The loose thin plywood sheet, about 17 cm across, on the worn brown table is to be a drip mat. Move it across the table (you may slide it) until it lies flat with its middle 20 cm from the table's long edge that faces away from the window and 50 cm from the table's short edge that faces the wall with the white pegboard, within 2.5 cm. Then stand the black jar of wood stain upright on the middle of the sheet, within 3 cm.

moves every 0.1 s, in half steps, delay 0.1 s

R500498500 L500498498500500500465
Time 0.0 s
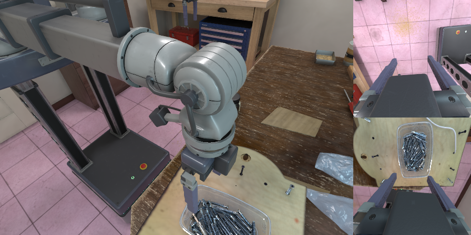C543 R507592293500600500440500420080e487530308 L511593540500600500440500420080e490530526

R490498502 L507498484
R479498508 L521498463
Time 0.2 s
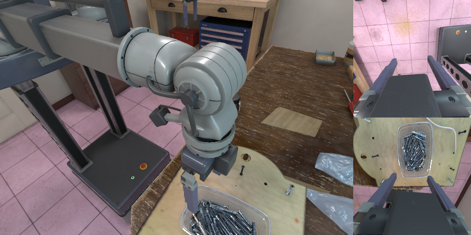C543 R507592294500600500440500420080e487530308 L511593539500600500440500420080e490530526

R464498513 L538498437
R455498517 L550498416
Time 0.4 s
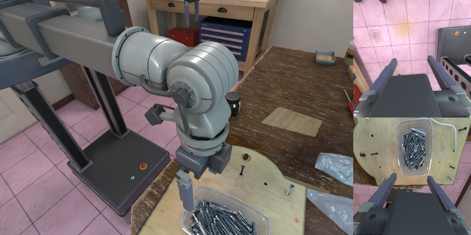C543 R504592295500600500440500420080e485530309 L514593535500600500440500420077e492530523

R447498519 L556498405
R445498519 L559498400
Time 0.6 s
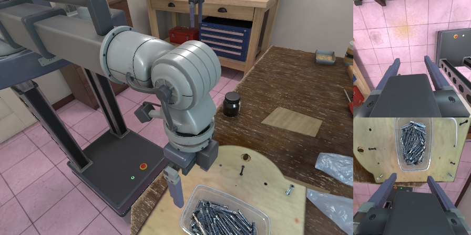C543 R499592297500600500440500420080e480530311 L520593526500600500440500420059e496530517

R445498521 L559498400
R447498521 L557498401
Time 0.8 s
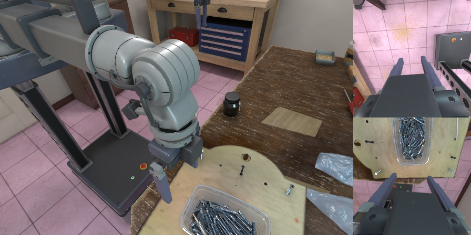C543 R494592299500600500440500420080e475530313 L526593515500600500440500420045e501530509

R447498521 L558498402
R447498519 L558498402
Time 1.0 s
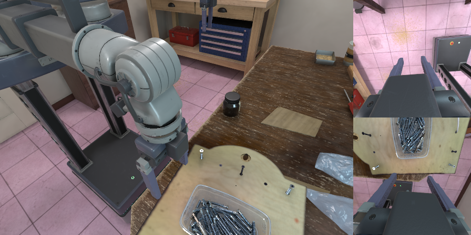C543 R487592301500600500440500420080e467530317 L534593503500600501440500420045e509530497

R445498519 L560498402
R447498521 L558498402
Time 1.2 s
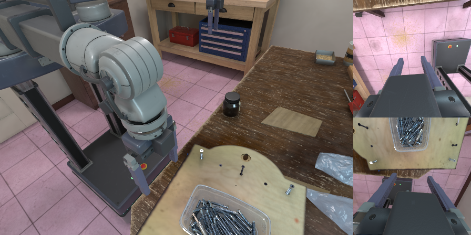C543 R481592303500600500440500420080e462530319 L540593493500600500440500420045e515530489

R447498521 L558498402
R447498521 L558498402
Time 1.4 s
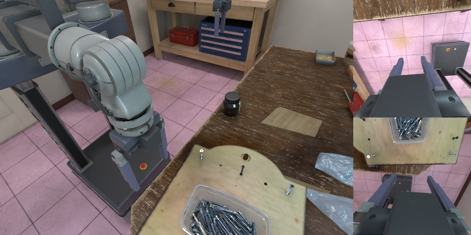C543 R477592305500600500440500420080e459530321 L544593485500600500440500420045e518530485

R447498519 L558498402
R447498521 L558498404
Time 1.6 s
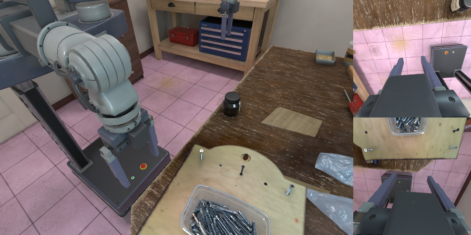C543 R472592307500600500440500420080e454530323 L551593475500600500440500420045e524530476

R445498521 L558498402
R445498521 L560498402
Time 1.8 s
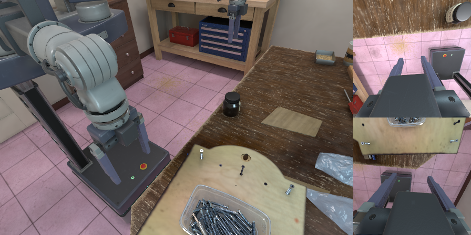C543 R465592310500600500440500420080e446530327 L558593463500600500440500420045e533530464

R447498521 L560498402
R447498521 L558498402
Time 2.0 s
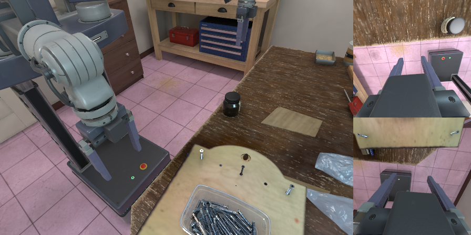C543 R461592312500600500440500420080e443530328 L563593455500600500440500420045e536530460

R447498521 L558498402
R445498521 L558498402
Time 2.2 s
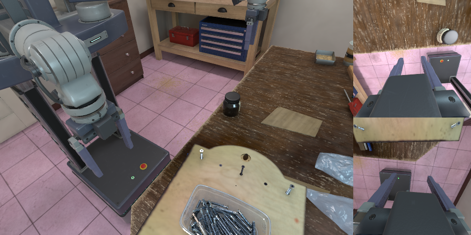C543 R456592314500600500440500420080e438530330 L569593445500600500440500420045e543530451

R445498521 L560498402
R447498521 L558498404
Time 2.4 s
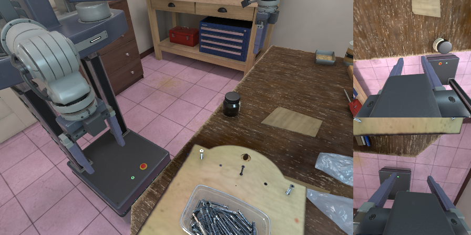C543 R449592317500600500440500420080e430530334 L577593432500600500440500420045e552530438

R447498521 L558498404
R449498521 L554498407
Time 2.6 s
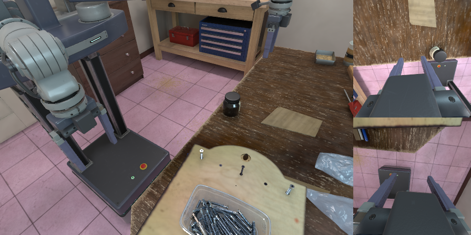C543 R443592319500600500440500420080e425530337 L583593422500600500440500420045e559530429

R447498519 L556498407
R447498521 L556498405
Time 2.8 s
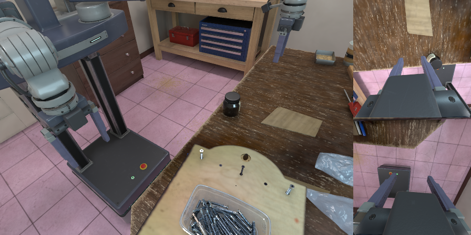C543 R439592320500600500440500420080e423530338 L587593415500600500440500420045e562530425

R447498521 L558498402
R447498521 L558498402
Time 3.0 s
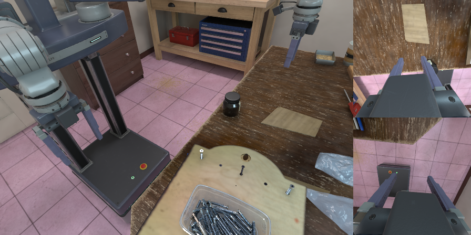C543 R434592323500600500440500420080e418530340 L593593405500600500440500420045e568530416

R453498518 L552498414
R462498516 L539498433
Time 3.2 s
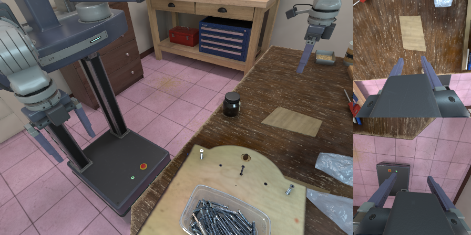C543 R429592324500600500440500420080e413530343 L599593395500600500440500420045e575530407

R476498511 L524498458
R489498504 L511498483
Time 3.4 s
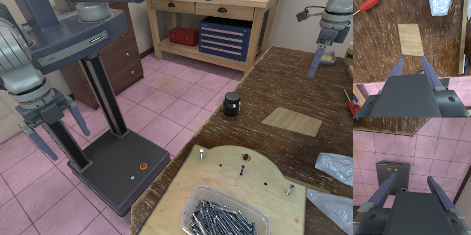C543 R425593326500600500440500420080e409530345 L603593389500600500440500420045e579530399

hold
L498498500
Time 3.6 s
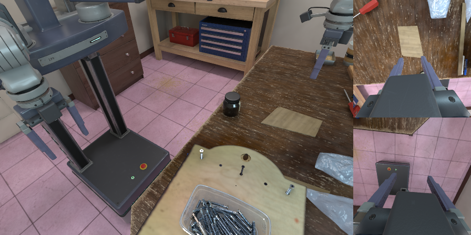C543 R424592326500600500440500420080e408530345 L604593388500600500440500420045e581530398

hold
hold
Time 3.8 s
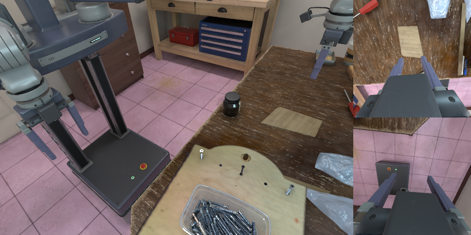C543 R424592326500600500440500420080e408530345 L604593388500600500440500420045e581530397

hold
hold
L498498502
hold
hold
R498498500
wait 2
R498504500 L498504500
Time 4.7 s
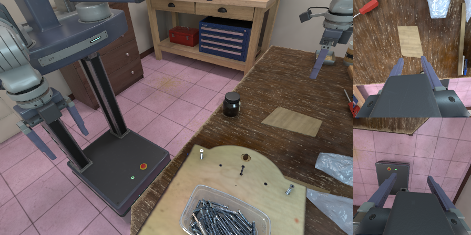C543 R424592326500600500440500420080e408530345 L604593388500600500440500420045e581530398

R498514500e500516500 L498512500e500516500
R498526500e500528500 L498526500e500528500
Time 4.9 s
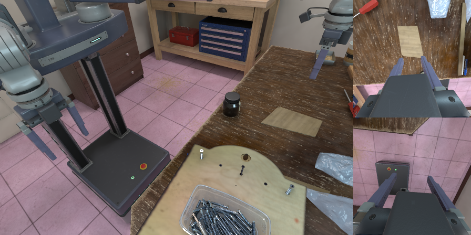C543 R424593326500600500440500420080e408530345 L604593388500600500440500420045e581530398

R500536500e500538500 L500536500e500538500
R500546500e500544500 L500546500e500544500
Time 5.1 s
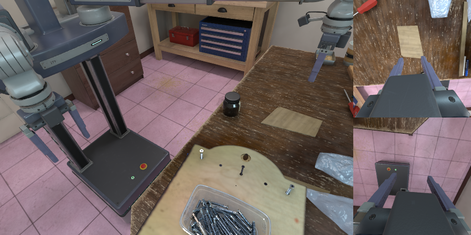C543 R424596326500600500440500420080e408533345 L604596388500600500440500420045e581533398

R500556502e500546500 L500554500e500546500
R498558502e500548500 L498558500e500548500
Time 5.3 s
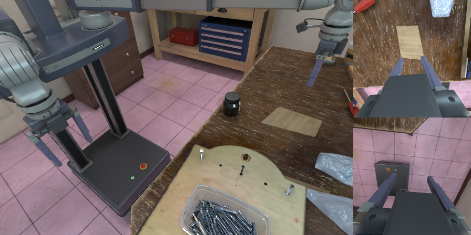C543 R424601326500600500440500420080e408537345 L604601388500600500440500420045e581537398

R498558500e500546500 L498558500e500546500
R498556500e500546500 L498556500e500546500
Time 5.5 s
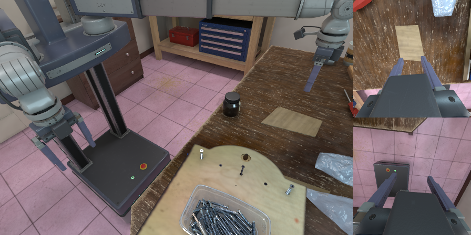C543 R424607326500600500440500420080e408545345 L604608388500600500440500420045e581545398

R500560500e500546500 L500558500e500546500
R500558500e500546500 L500558500e500546500
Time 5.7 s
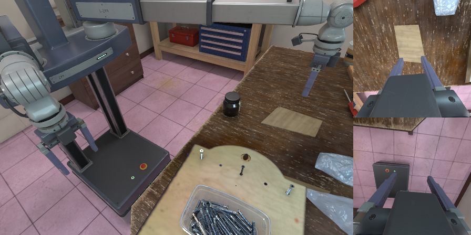C543 R424611326500600500440500420080e408547345 L604611388500600500440500420045e581547398

R500558500e500546500 L500556500e500546500
R498560500e500546500 L498558500e500546500
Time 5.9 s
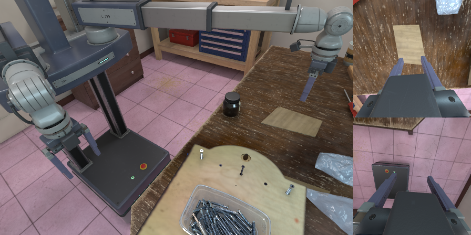C543 R424616326500600500440500420080e408552345 L604616388500600500440500420045e581552398

R498558500e500546500 L498558500e500546500
R498558500e500546500 L498556500e500546500
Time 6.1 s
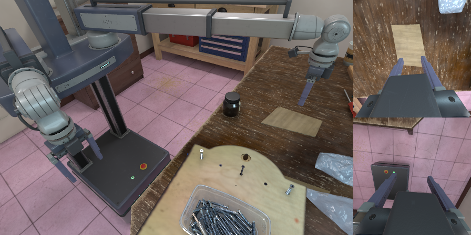C543 R424621326500600500440500420080e408557345 L604621388500600500440500420045e581557398

R500558500e500546500 L500556500e500546500
R500556500e500546500 L500556500e500546500
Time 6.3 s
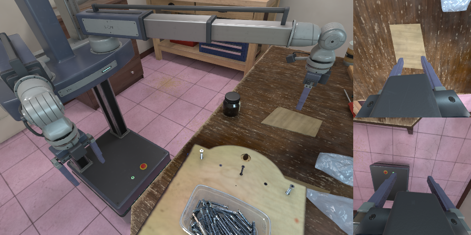C543 R424626326500600500440500420080e408562345 L604626388500600500440500420045e581562398

R500558500e500546500 L500556500e500546500
R498558500e500546500 L498558500e500546500
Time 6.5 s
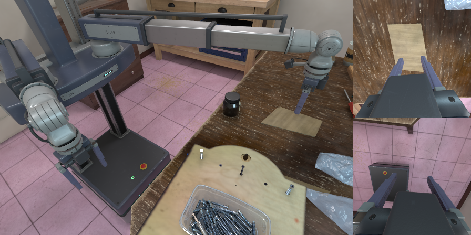C543 R424631326500600500440500420080e408567345 L604631388500600500440500420045e581567398

R498558500e500546500 L498558500e500546500
R498554500e500546500 L498552500e500546500
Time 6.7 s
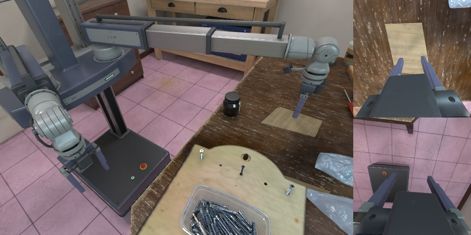C543 R424636326500600500440500420080e408572345 L604636388500600500440500420045e581572398

R500544500e500546500 L500544500e500546500
R500530500e500532500 L500528500e500532500
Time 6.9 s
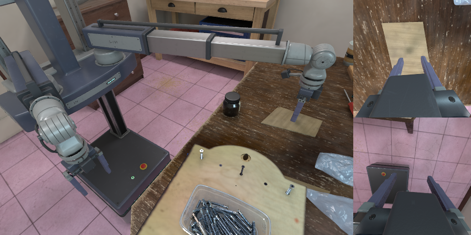C543 R424642326500600500440500420080e408580345 L604642388500600500440500420045e581580398

L500510502
L498498502
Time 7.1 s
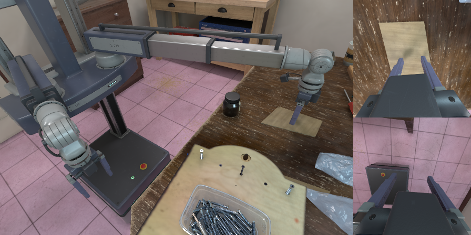C543 R424644326500600500440500420080e408581345 L604644388500600500440500420045e581581398

hold
hold
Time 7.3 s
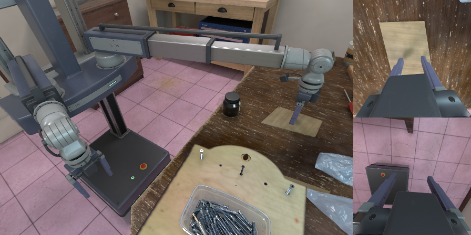C543 R424644326500600500440500420080e408581345 L604644388500600500440500420045e581581398

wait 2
R498500500 L500500500
R498502500
R500504500 L500504500
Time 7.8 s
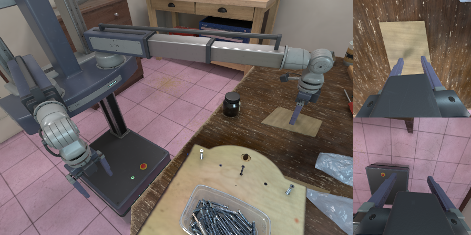C543 R424644326500600500440500420080e408581345 L604644388500600500440500420045e581581398

R500506502 L498504500
R500508502 L498506500
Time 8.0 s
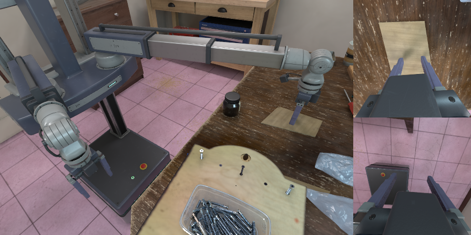C543 R424645326500600500440500420080e408582345 L604645388500600500440500420045e581582398

R498508500 L498506500
R498508500 L500506500
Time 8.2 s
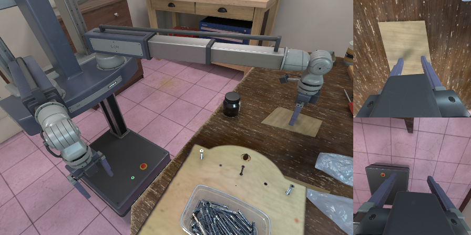C543 R424645326500600500440500420080e408583345 L604646388500600500440500420045e581583398

R498508500 L500506500
R500506500 L500506500
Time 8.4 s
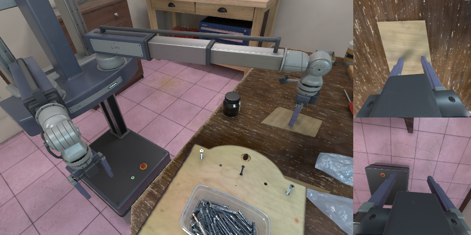C543 R424647326500600500440500420080e408584345 L604647388500600500440500420045e581584398

R500506500 L498506500
R500504500
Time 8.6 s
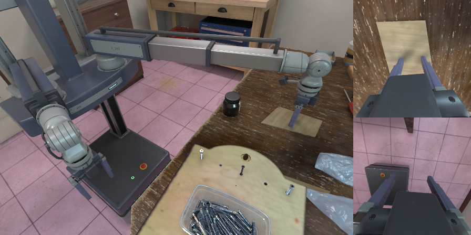C543 R424647326500600500440500420080e408585345 L604647388500600500440500420045e581585398

L498502500
R500502500
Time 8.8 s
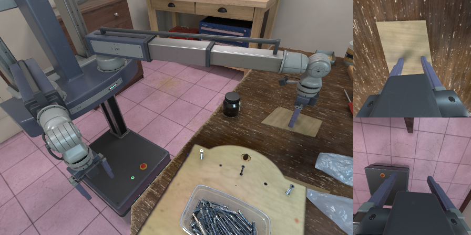C543 R424648326500600500440500420080e408585345 L604648388500600500440500420045e581585398

hold
hold
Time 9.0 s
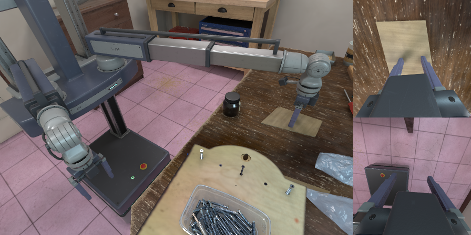C543 R424648326500600500440500420080e408585345 L604648388500600500440500420045e581585398

R502500500 L502502500
hold
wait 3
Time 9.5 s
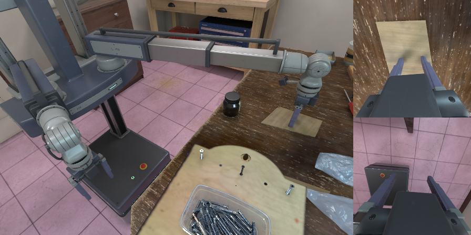C543 R424648326500600500440500420080e408585345 L604648388500600500440500420045e581585398

L504502520
L508502541
L512502569
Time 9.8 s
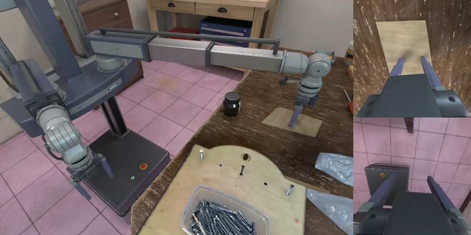C543 R424648326500600500440500420080e408585345 L604648388500600500440500420045e581585398

L514502577
L515502585
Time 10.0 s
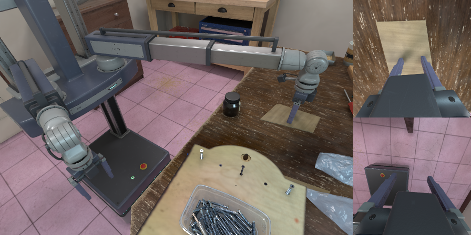C543 R424648326500600500440500420080e408585345 L605648395500600500440500420045e582585404

L517502592
L515502593
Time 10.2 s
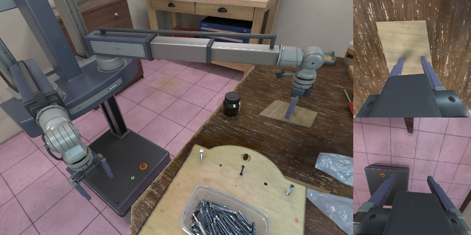C543 R424648326500600500440500420080e408585345 L606648402500600500440500420045e583585411

L515502595
L517502594
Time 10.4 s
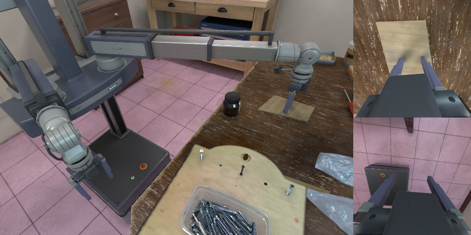C543 R424648326500600500440500420080e408585345 L607648411500600500440500420045e583585418

R502498500 L517502592
L517502592
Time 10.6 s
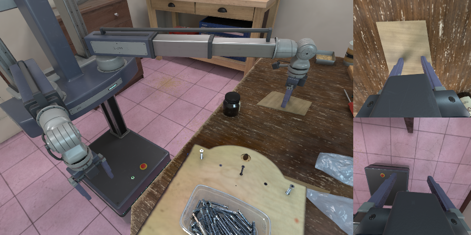C543 R424648326500600500440500420080e408585345 L608648419500600500440500420045e584585426

L515502591
L512502577
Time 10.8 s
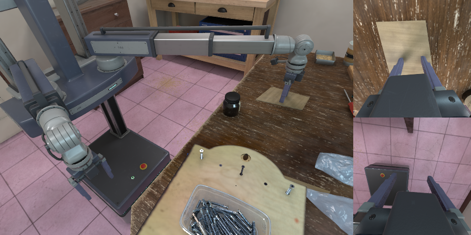C543 R424648326500600500440500420080e408585345 L610648428500600500440500420045e586585434

L510502561
L507502535
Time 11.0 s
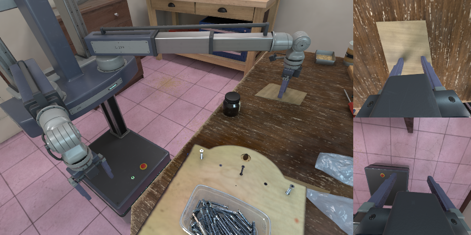C543 R424648326500600500440500420080e408585345 L611648435500600500440500420045e586585440

hold
hold
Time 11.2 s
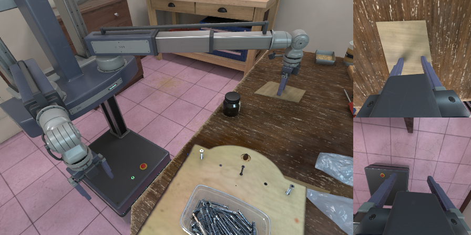C543 R424648326500600500440500420080e408585345 L611648439500600500440500420045e587585443

R502498502 L504500509
R502490502e500492500 L504492509e502492508
R502476502e500476500 L504478509e499476506
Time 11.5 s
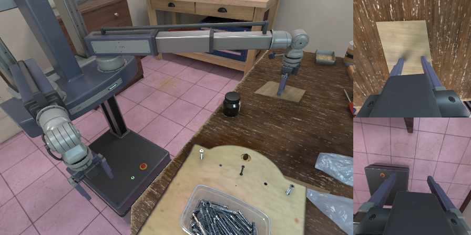C543 R424648326500600500440500420080e408585345 L611648439500600500440500420045e587585444

R500458500e500462500 L500458500e498462500
R498444500e500454500 L498442498e498454500
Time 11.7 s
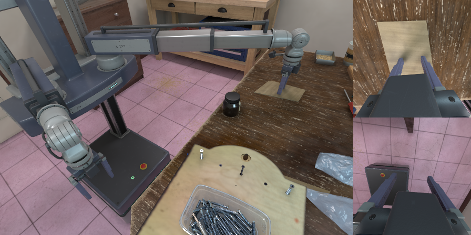C543 R425646326500600500440500420080e408584345 L612647440500600500440500420045e587584444

R498438500e500452500 L498436500e498452500
R500438500e500454500 L498436500e498454500
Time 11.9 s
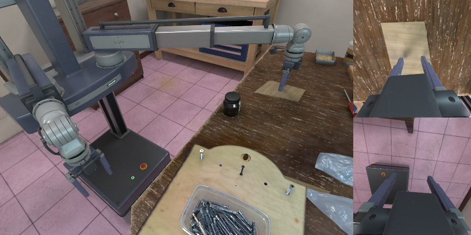C543 R424641326500600500440500420080e408579345 L612641440500600500440500420045e587579444

R500440500e500454500 L498440500e498454500
R500438500e500454500 L500438500e498454500
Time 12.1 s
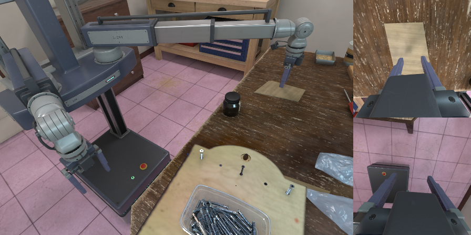C543 R424636326500600500440500420080e408574345 L612636440500600500440500420045e587574444

R498440500e500454500 L500438500e500454500
R498446498e500454500 L500446500e498454500
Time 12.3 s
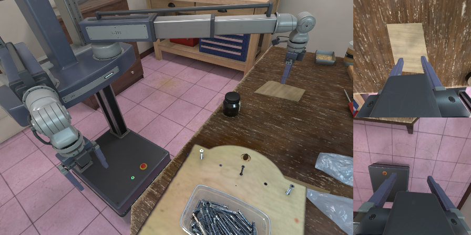C543 R424630326500600500440500420080e408566345 L612630440500600500440500420045e587566444

R498460498e500462500 L498460500e498462500
hold
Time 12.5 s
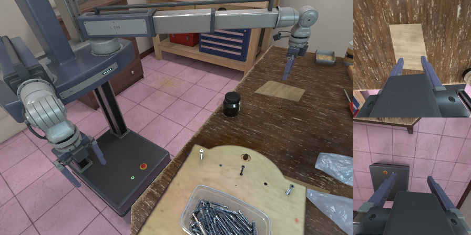C543 R424625326500600500440500420080e408562345 L612625440500600500440500420045e587562444

hold
hold
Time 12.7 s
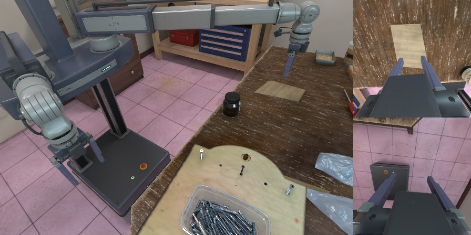C543 R424624326500600500440500420080e408561345 L612624440500600500440500420045e587561444

hold
hold
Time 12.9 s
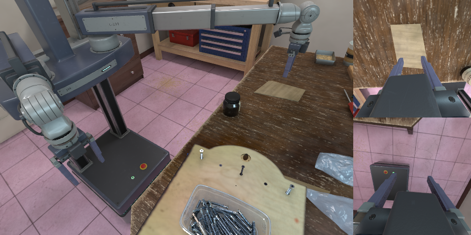C543 R424624326500600500440500420080e408561345 L612624440500600500440500420045e587561444

R500498500 L475498487500500500535
L446498474
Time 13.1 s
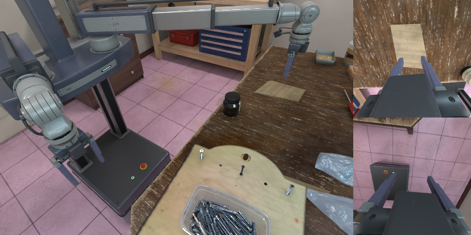C543 R424624326500600500440500420080e408561345 L611624440500600500440500420045e587561444

L417496462
L403496457
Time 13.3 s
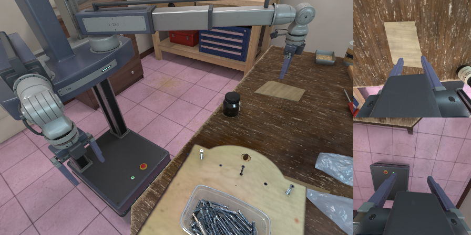C543 R424624326500600500440500420080e408561345 L602624435500600500440500420046e578561440

L397498454
L394498452
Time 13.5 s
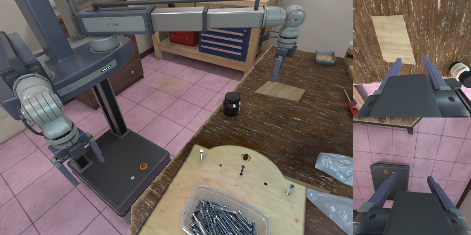C543 R424624326500600500440500420080e408561345 L595624432500600500440500420060e573561438

L394498452
L394498452
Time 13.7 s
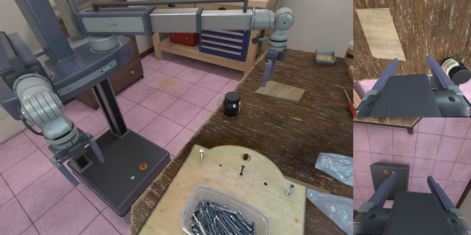C543 R424624326500600500440500420080e408561345 L581624426500600500440500420080e557561432

L394498452
L396498452
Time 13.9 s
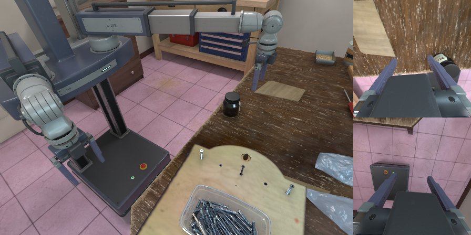C543 R424624326500600500440500420080e408561345 L573624422500600500440500420080e551561430

L396498452
L401498453
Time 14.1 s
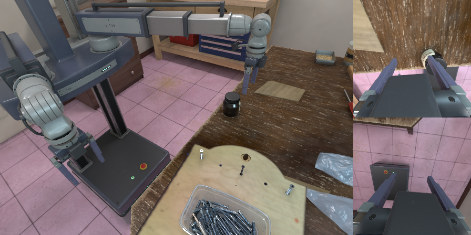C543 R424624326500600500440500420080e408561345 L562624417500600500440500420080e541561426

L417498462
L439498472
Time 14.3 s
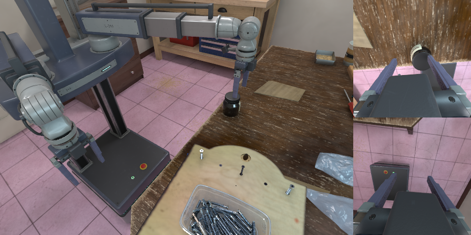C543 R424624326500600500440500420080e408561345 L552624412500600500440500420080e531561423

L467498486
hold
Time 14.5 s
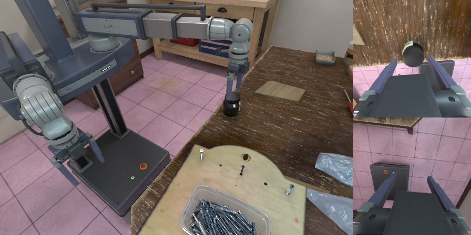C543 R424624326500600500440500420080e408561345 L546624410500600500440500420080e523561420

hold
hold
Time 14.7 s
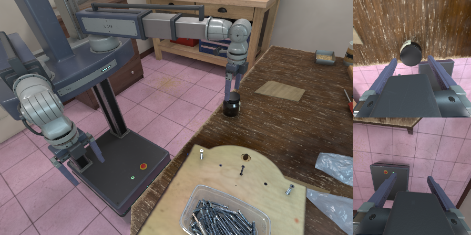C543 R424624326500600500440500420080e408561345 L546624410500600500440500420080e523561420

hold
L500498500
hold
R500500500 L500500500
R500502500 L500502500
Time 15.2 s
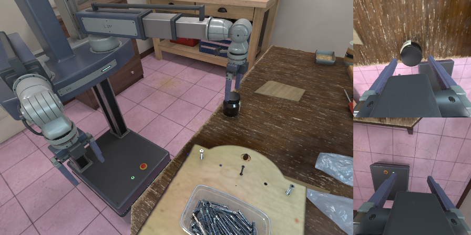C543 R424624326500600500440500420080e408561345 L546624410500600500440500420080e523561420

R500504500 L500504500
R498506500 L500506500
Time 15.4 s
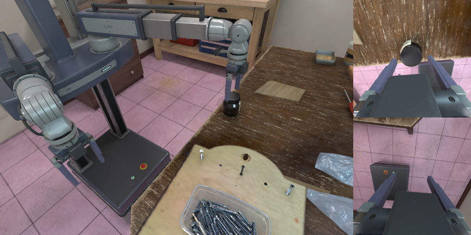C543 R424624326500600500440500420080e408562345 L546624410500600500440500420080e523562420

R498506500 L500506500
R500508500 L500508500
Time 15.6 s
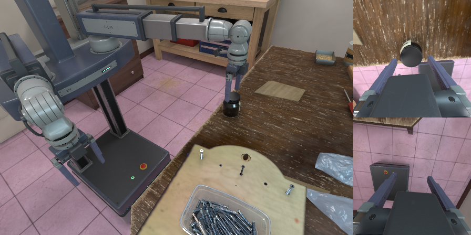C543 R424625326500600500440500420080e408562345 L546625409500600500440500420080e523562420

R500508500 L498508500
R500508500 L498508500
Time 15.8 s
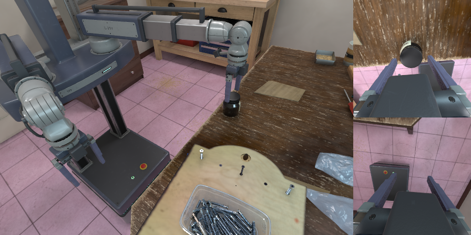C543 R424626326500600500440500420080e408563345 L546626409500600500440500420080e523563420

R500508500 L500508500
R500508500 L500508500
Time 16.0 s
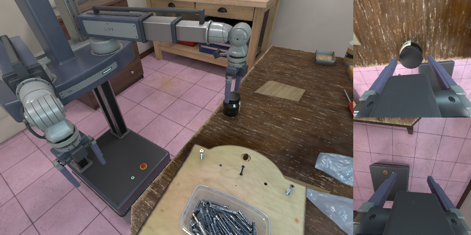C543 R424627326500600500440500420080e408564345 L546627410500600500440500420080e523564420

R500508502 L500508500
R500508502 L500508500
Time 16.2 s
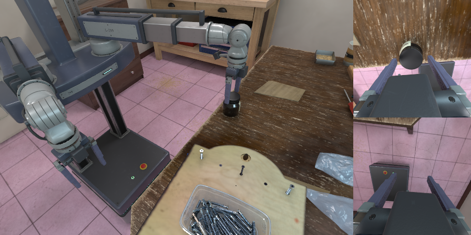C543 R424628326500600500440500420080e408565345 L546628409500600500440500420080e523565420

R498506500 L500506500
R498506500 L500506500
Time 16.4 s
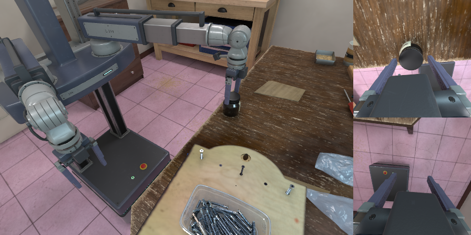C543 R424629326500600500440500420080e408567345 L546629409500600500440500420080e523567420

R500504500 L498504500
R500502500
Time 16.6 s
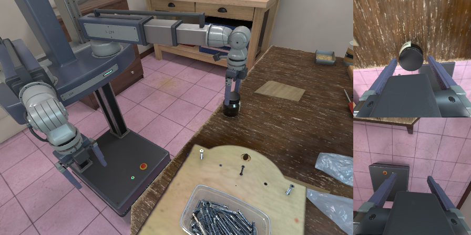C543 R424630326500600500440500420080e408567345 L546630409500600500440500420080e523567420

R500500500 L500500500
hold
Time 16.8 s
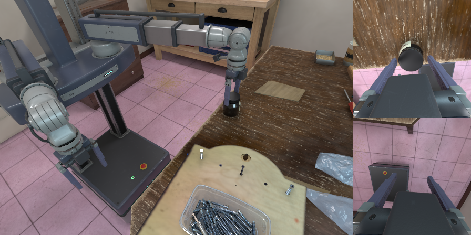C543 R424630326500600500440500420080e408568345 L546630409500600500440500420080e523568420

hold
hold
L498498500500500500460
L498498500500500500460
L500498500500500500460
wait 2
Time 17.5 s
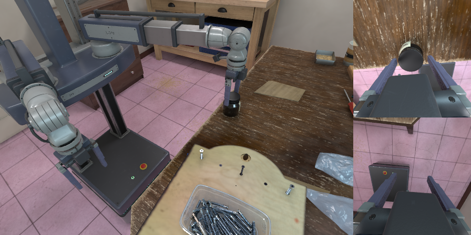C543 R424630326500600500440500420080e408568345 L546630409500600500440500420080e523568420

L500498500500500500460
L498498500500500500460
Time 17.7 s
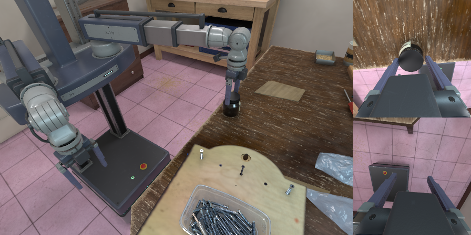C543 R424630326500600500440500420080e408568345 L546630409500600500440500420064e523568420

L498498500500500500490
L498498500500500500490
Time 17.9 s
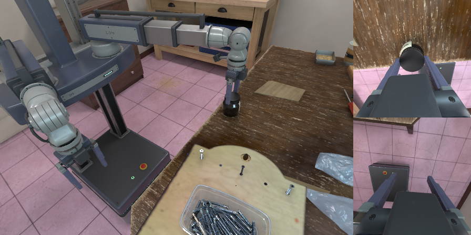C543 R424630326500600500440500420080e408568345 L546630410500600500440500420059e523568420

L500498500500500500490
hold
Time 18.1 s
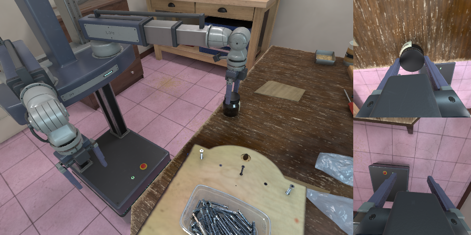C543 R424630326500600500440500420080e408568345 L546630410500600500440500420059e523568420

hold
hold
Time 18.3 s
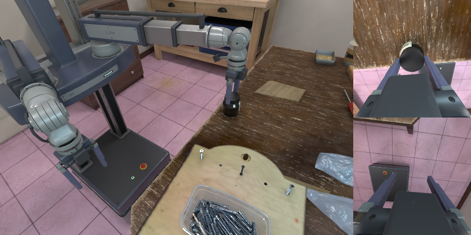C543 R424630326500600500440500420080e408568345 L546630410500600500440500420059e523568420

hold
hold
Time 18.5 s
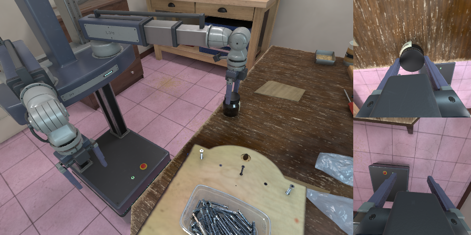C543 R424630326500600500440500420080e408568345 L546630410500600500440500420059e523568420

R500488500e500488500 L498488500e498488500
R500472500e500474500 L498472500e498474500
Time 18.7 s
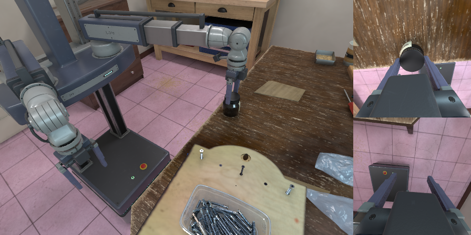C543 R424630326500600500440500420080e408568345 L546630410500600500440500420059e523568420

R500460500e500462500 L498460500e498462500
R498462500e500464500 L500462500e500464500
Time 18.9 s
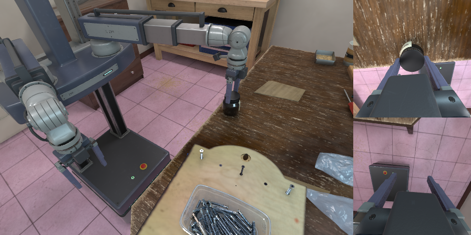C543 R424628326500600500440500420080e408565345 L546628410500600500440500420059e523565420

R498478500e500480500 L500476500e500480500
hold
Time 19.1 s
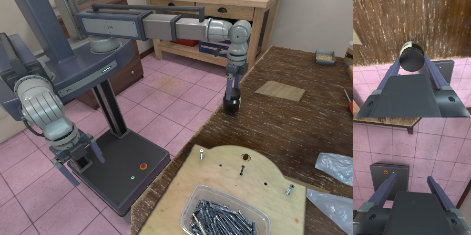C543 R424624326500600500440500420080e408561345 L546624410500600500440500420059e523561420

hold
R500500500 L520498510
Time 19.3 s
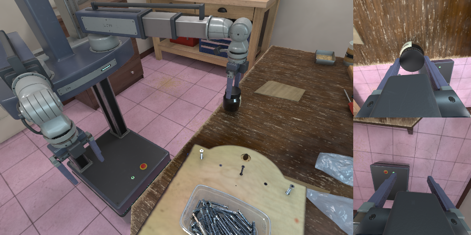C543 R424623326500600500440500420080e408560345 L546623409500600500440500420059e523560420

L545496521
L570496533
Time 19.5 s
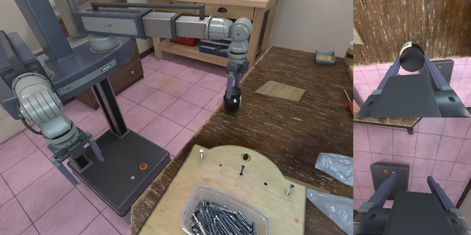C543 R424623326500600500440500420080e408561345 L549623411500600500440500420059e527561421

L581498538
L586496542
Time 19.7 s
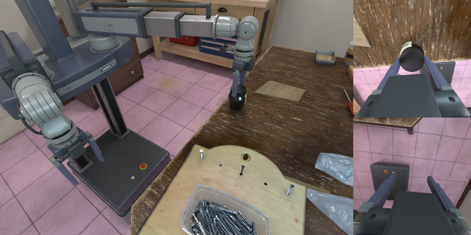C543 R424623326500600500440500420080e408561345 L554623413500600500440500420059e531561423

L588496543
L590496543
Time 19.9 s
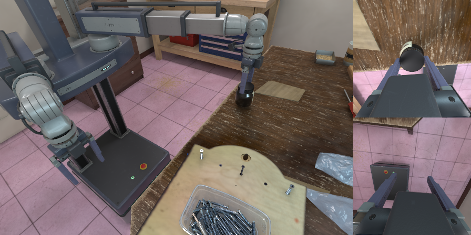C543 R424623326500600500440500420080e408561345 L565623419500600500440500420059e544561428

L588496543
L586496542
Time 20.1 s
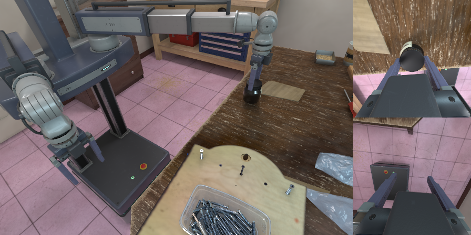C543 R424623326500600500440500420080e408561345 L572623422500600500440500420059e549561429

L588496543
L588496543
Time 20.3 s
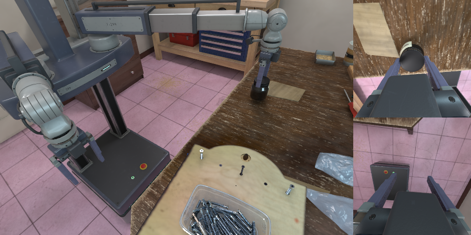C543 R424623326500600500440500420080e408561345 L582623426500600500440500420059e557561433

L588496541
L586496542
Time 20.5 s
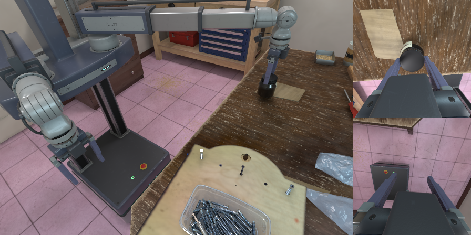C543 R424623326500600500440500420080e408561345 L591623431500600500440500420059e567561437

L584496540
L568496533
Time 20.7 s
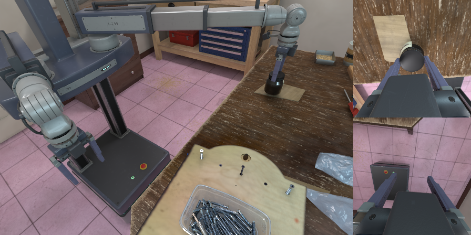C543 R424623326500600500440500420080e408561345 L600623435500600500440500420059e576561440

L550496524
L525496513
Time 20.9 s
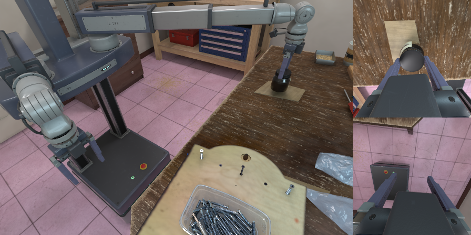C543 R425623326500600500440500420080e408561345 L608624439500600500440500420059e583561443

L509496504
hold
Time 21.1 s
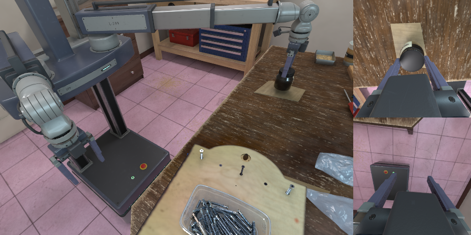C543 R425623326500600500440500420080e408561345 L612624441500600500440500420059e587561444

hold
hold
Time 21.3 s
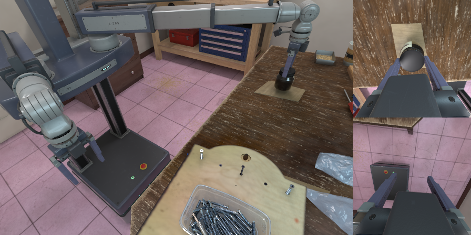C543 R424623326500600500440500420080e408561345 L612623441500600500440500420059e587561445

hold
L498496498
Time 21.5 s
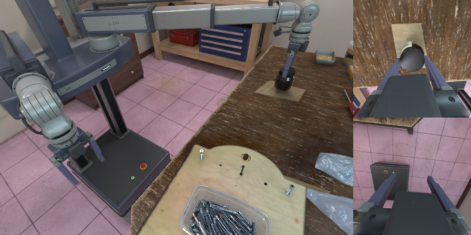C543 R424623326500600500440500420080e408561345 L612623441500600500440500420059e587561445

L497496496
hold
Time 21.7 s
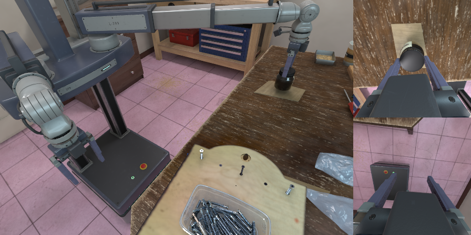C543 R424623326500600500440500420080e408561345 L612623441500600500440500420059e587561444

hold
hold
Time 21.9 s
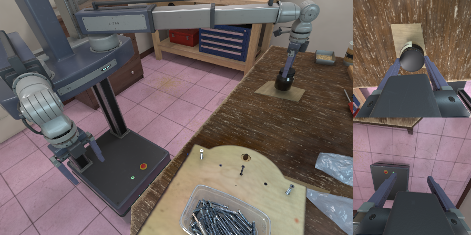C543 R424623326500600500440500420080e408561345 L611623440500600500440500420059e587561444

L498496500
R498500500
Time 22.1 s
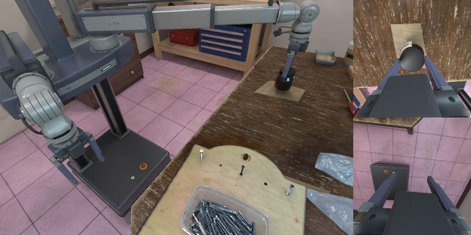C543 R424623326500600500440500420080e408561345 L611623440500600500440500420059e587561444

R498502500 L498498500
R498504500e500506500 L498502500e498506500
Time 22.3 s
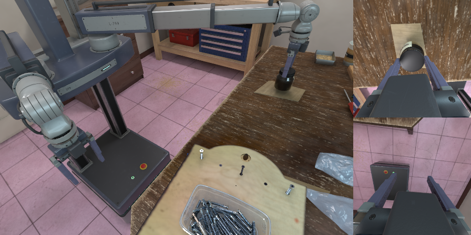C543 R424623326500600500440500420080e408561345 L611623440500600500440500420059e587561444

R498508500e500510500 L498504500e498510500
R498510500e500510500 L498506500e498510500
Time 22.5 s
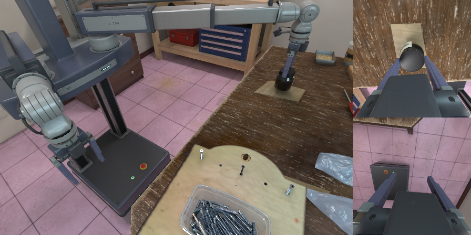C543 R424624326500600500440500420080e408561345 L611624440500600500440500420059e587561444

R498508500e500510500 L498504500e500510500
R498508500e500510500 L498504500e500510500
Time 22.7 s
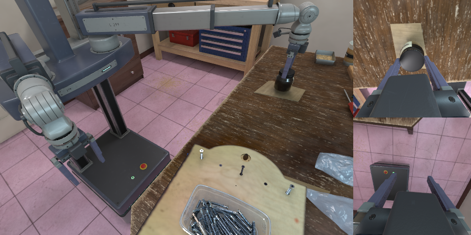C543 R424625326500600500440500420080e408562345 L611625440500600500440500420059e586562444

R500508498e500510500 L500504498e500510500
R500510498e502510500 L500506498e500510500
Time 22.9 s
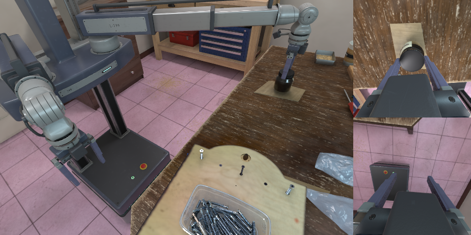C543 R424626326500600500440500420080e408563345 L611626440500600500440500420059e586563444

R498510500e500512500 L500506498e500512500
R498510500e500512500 L498506500e498512502
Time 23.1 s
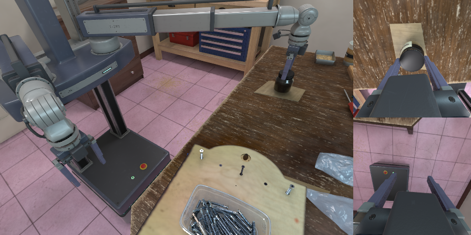C543 R425627326500600500440500420080e408564345 L611627440500600500440500420059e587564444

R498508500e500510500 L498504500e498510502
R500508500e500508500 L498504500e498508502
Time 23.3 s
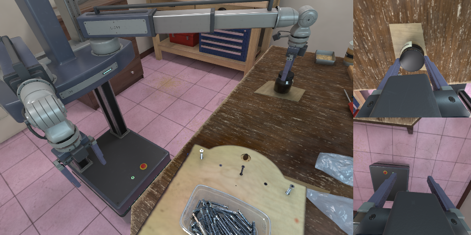C543 R424628326500600500440500420080e408565345 L611628440500600500440500420059e587565444

R498506500e500508500 L498502500e498508500
R498506500e500506500 L498502500e498506500
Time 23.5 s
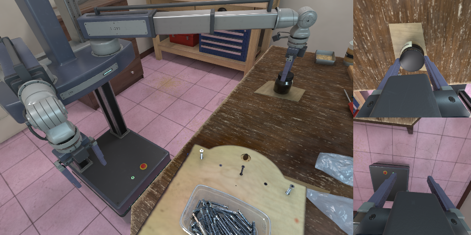C543 R424628326500600500440500420080e408566345 L611629440500600500440500420059e587566444

Re500506500 Le498506500
hold
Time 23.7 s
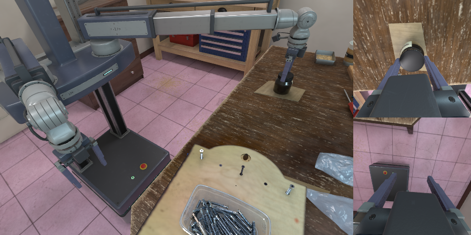C543 R424629326500600500440500420080e408566345 L611629440500600500440500420059e586566444

L500498500
hold
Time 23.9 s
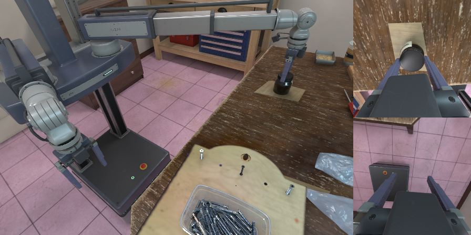C543 R424629326500600500440500420080e408567345 L611629440500600500440500420059e587567444

hold
L500496500500500500500
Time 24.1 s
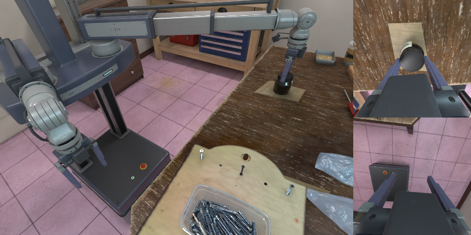C543 R424629326500600500440500420080e408567345 L611629440500600500440500420059e587567444

hold
hold
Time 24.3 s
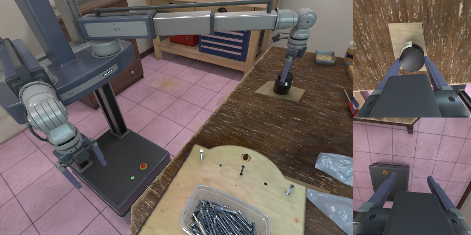C543 R424629326500600500440500420080e408567345 L611629440499600500440500420059e587567444

hold
hold
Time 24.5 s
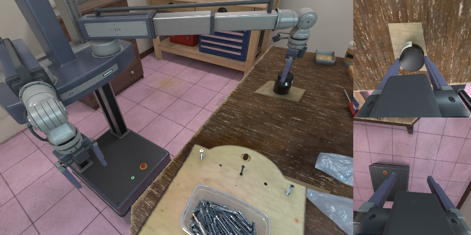C543 R424629326500600500440500420080e408567345 L611629440499600500440499420059e587567444

L498498500500500498521
hold
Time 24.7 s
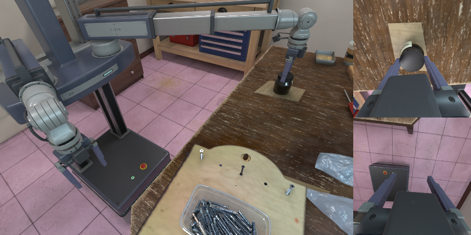C543 R424629326500600500440500420080e408567345 L611629440499600500440499420059e587567444

hold
L500498500
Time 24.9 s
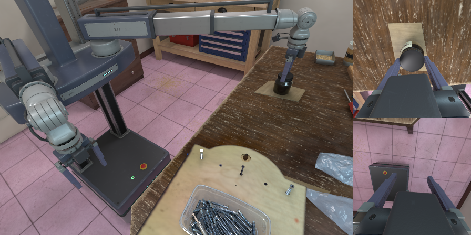C543 R424629326500600500440500420080e408567345 L611629440500600500440500420063e587567444

hold
hold
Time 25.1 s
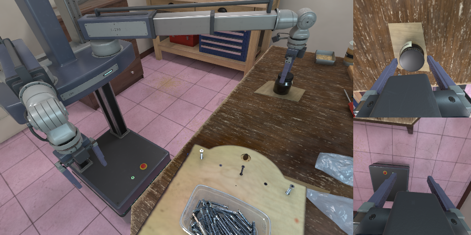C543 R424629326500600500440500420080e408567345 L611630440500600500440500420080e587567444

hold
hold
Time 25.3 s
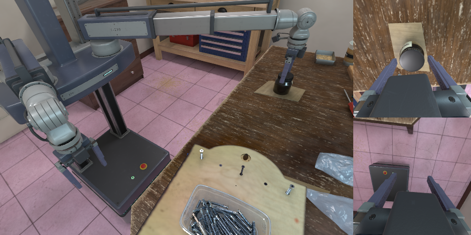C543 R424629326500600500440500420080e408567345 L611629440500600500440500420080e587567444

R500496500 L500494500
R500484500e500486500 L500484500e502486500
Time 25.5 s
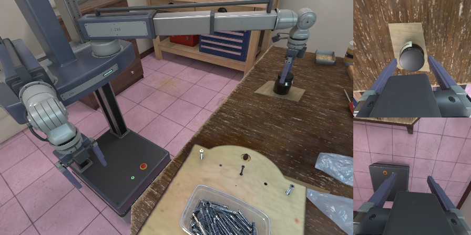C543 R424629326500600500440500420080e408567345 L611629440500600500440500420080e587567444

R500468498e500470500 L498466500e502470500
R498452498e500458500 L498450500e502458498
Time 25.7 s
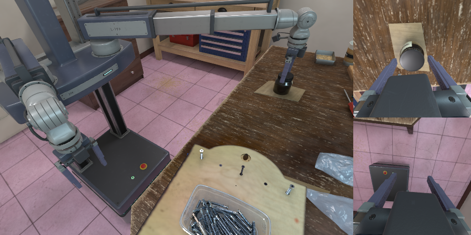C543 R424628326500600500440500420080e408566345 L611629440500600500440500420080e587566444

R498440500e500452500 L498438500e502452498
R498440500e500452500 L500438500e502452498
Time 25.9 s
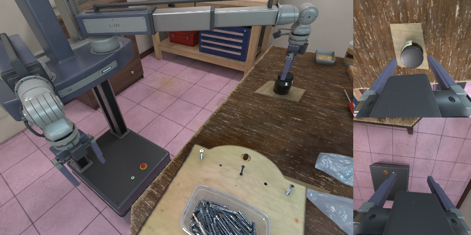C543 R424623326500600500440500420080e408559345 L611623440500600500440500420080e587559444

R500440500e500454500 L500438500e502454498
R500438500e500454500 L500438498e502454498
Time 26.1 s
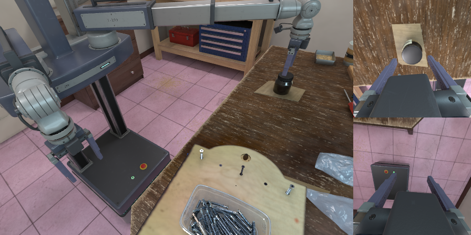C543 R424618326500600500440500420080e408554345 L611618440500600500440500420080e587554444

R500440500e500454500 L498438498e502454498
R498446500e500454500 L498446500e502454500
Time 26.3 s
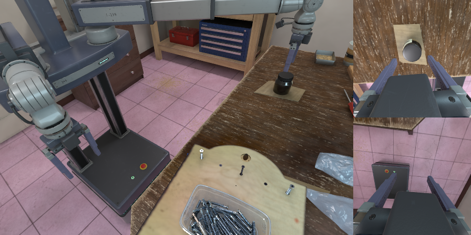C543 R424614326500600500440500420080e408551345 L611614440500600500440500420080e587551444

R498462500e500464500 L498462500e502464500
hold
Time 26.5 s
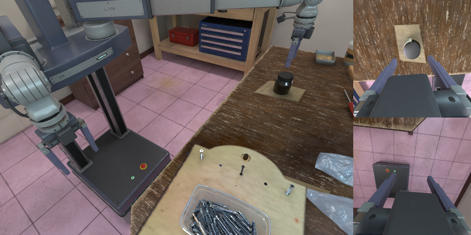C543 R424609326500600500440500420080e408546345 L611609440500600500440500420080e587546444

hold
L500500500
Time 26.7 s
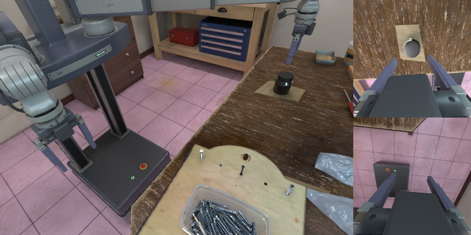C543 R424607326500600500440500420080e408544345 L611607440500600500440500420080e587544444

hold
hold
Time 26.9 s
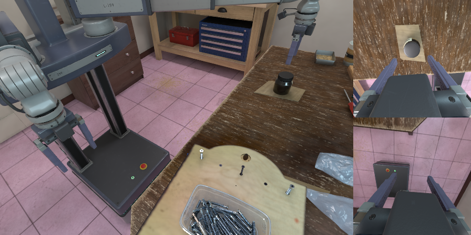C543 R424607326500600500440500420080e408544345 L611607440500600500440500420080e587544444

hold
hold
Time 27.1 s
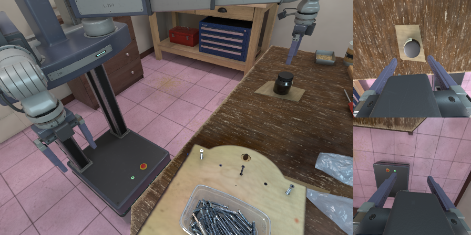C543 R424607326500600500440500420080e408544345 L611607440500600500440500420080e587544444

hold
hold
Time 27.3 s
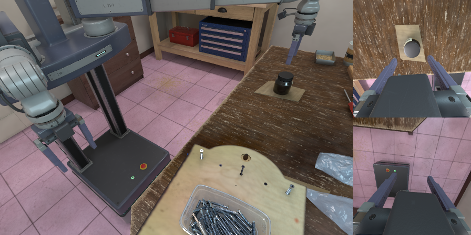C543 R424607326500600500440500420080e408544345 L611607440500600500440500420080e587544444

hold
hold
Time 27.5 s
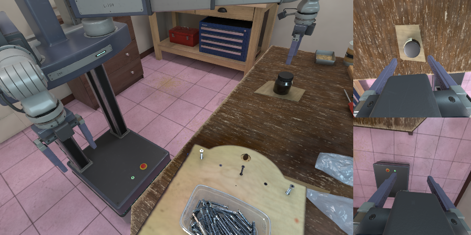C543 R424607326500600500440500420080e408544345 L611607440500600500440500420080e587544444

done
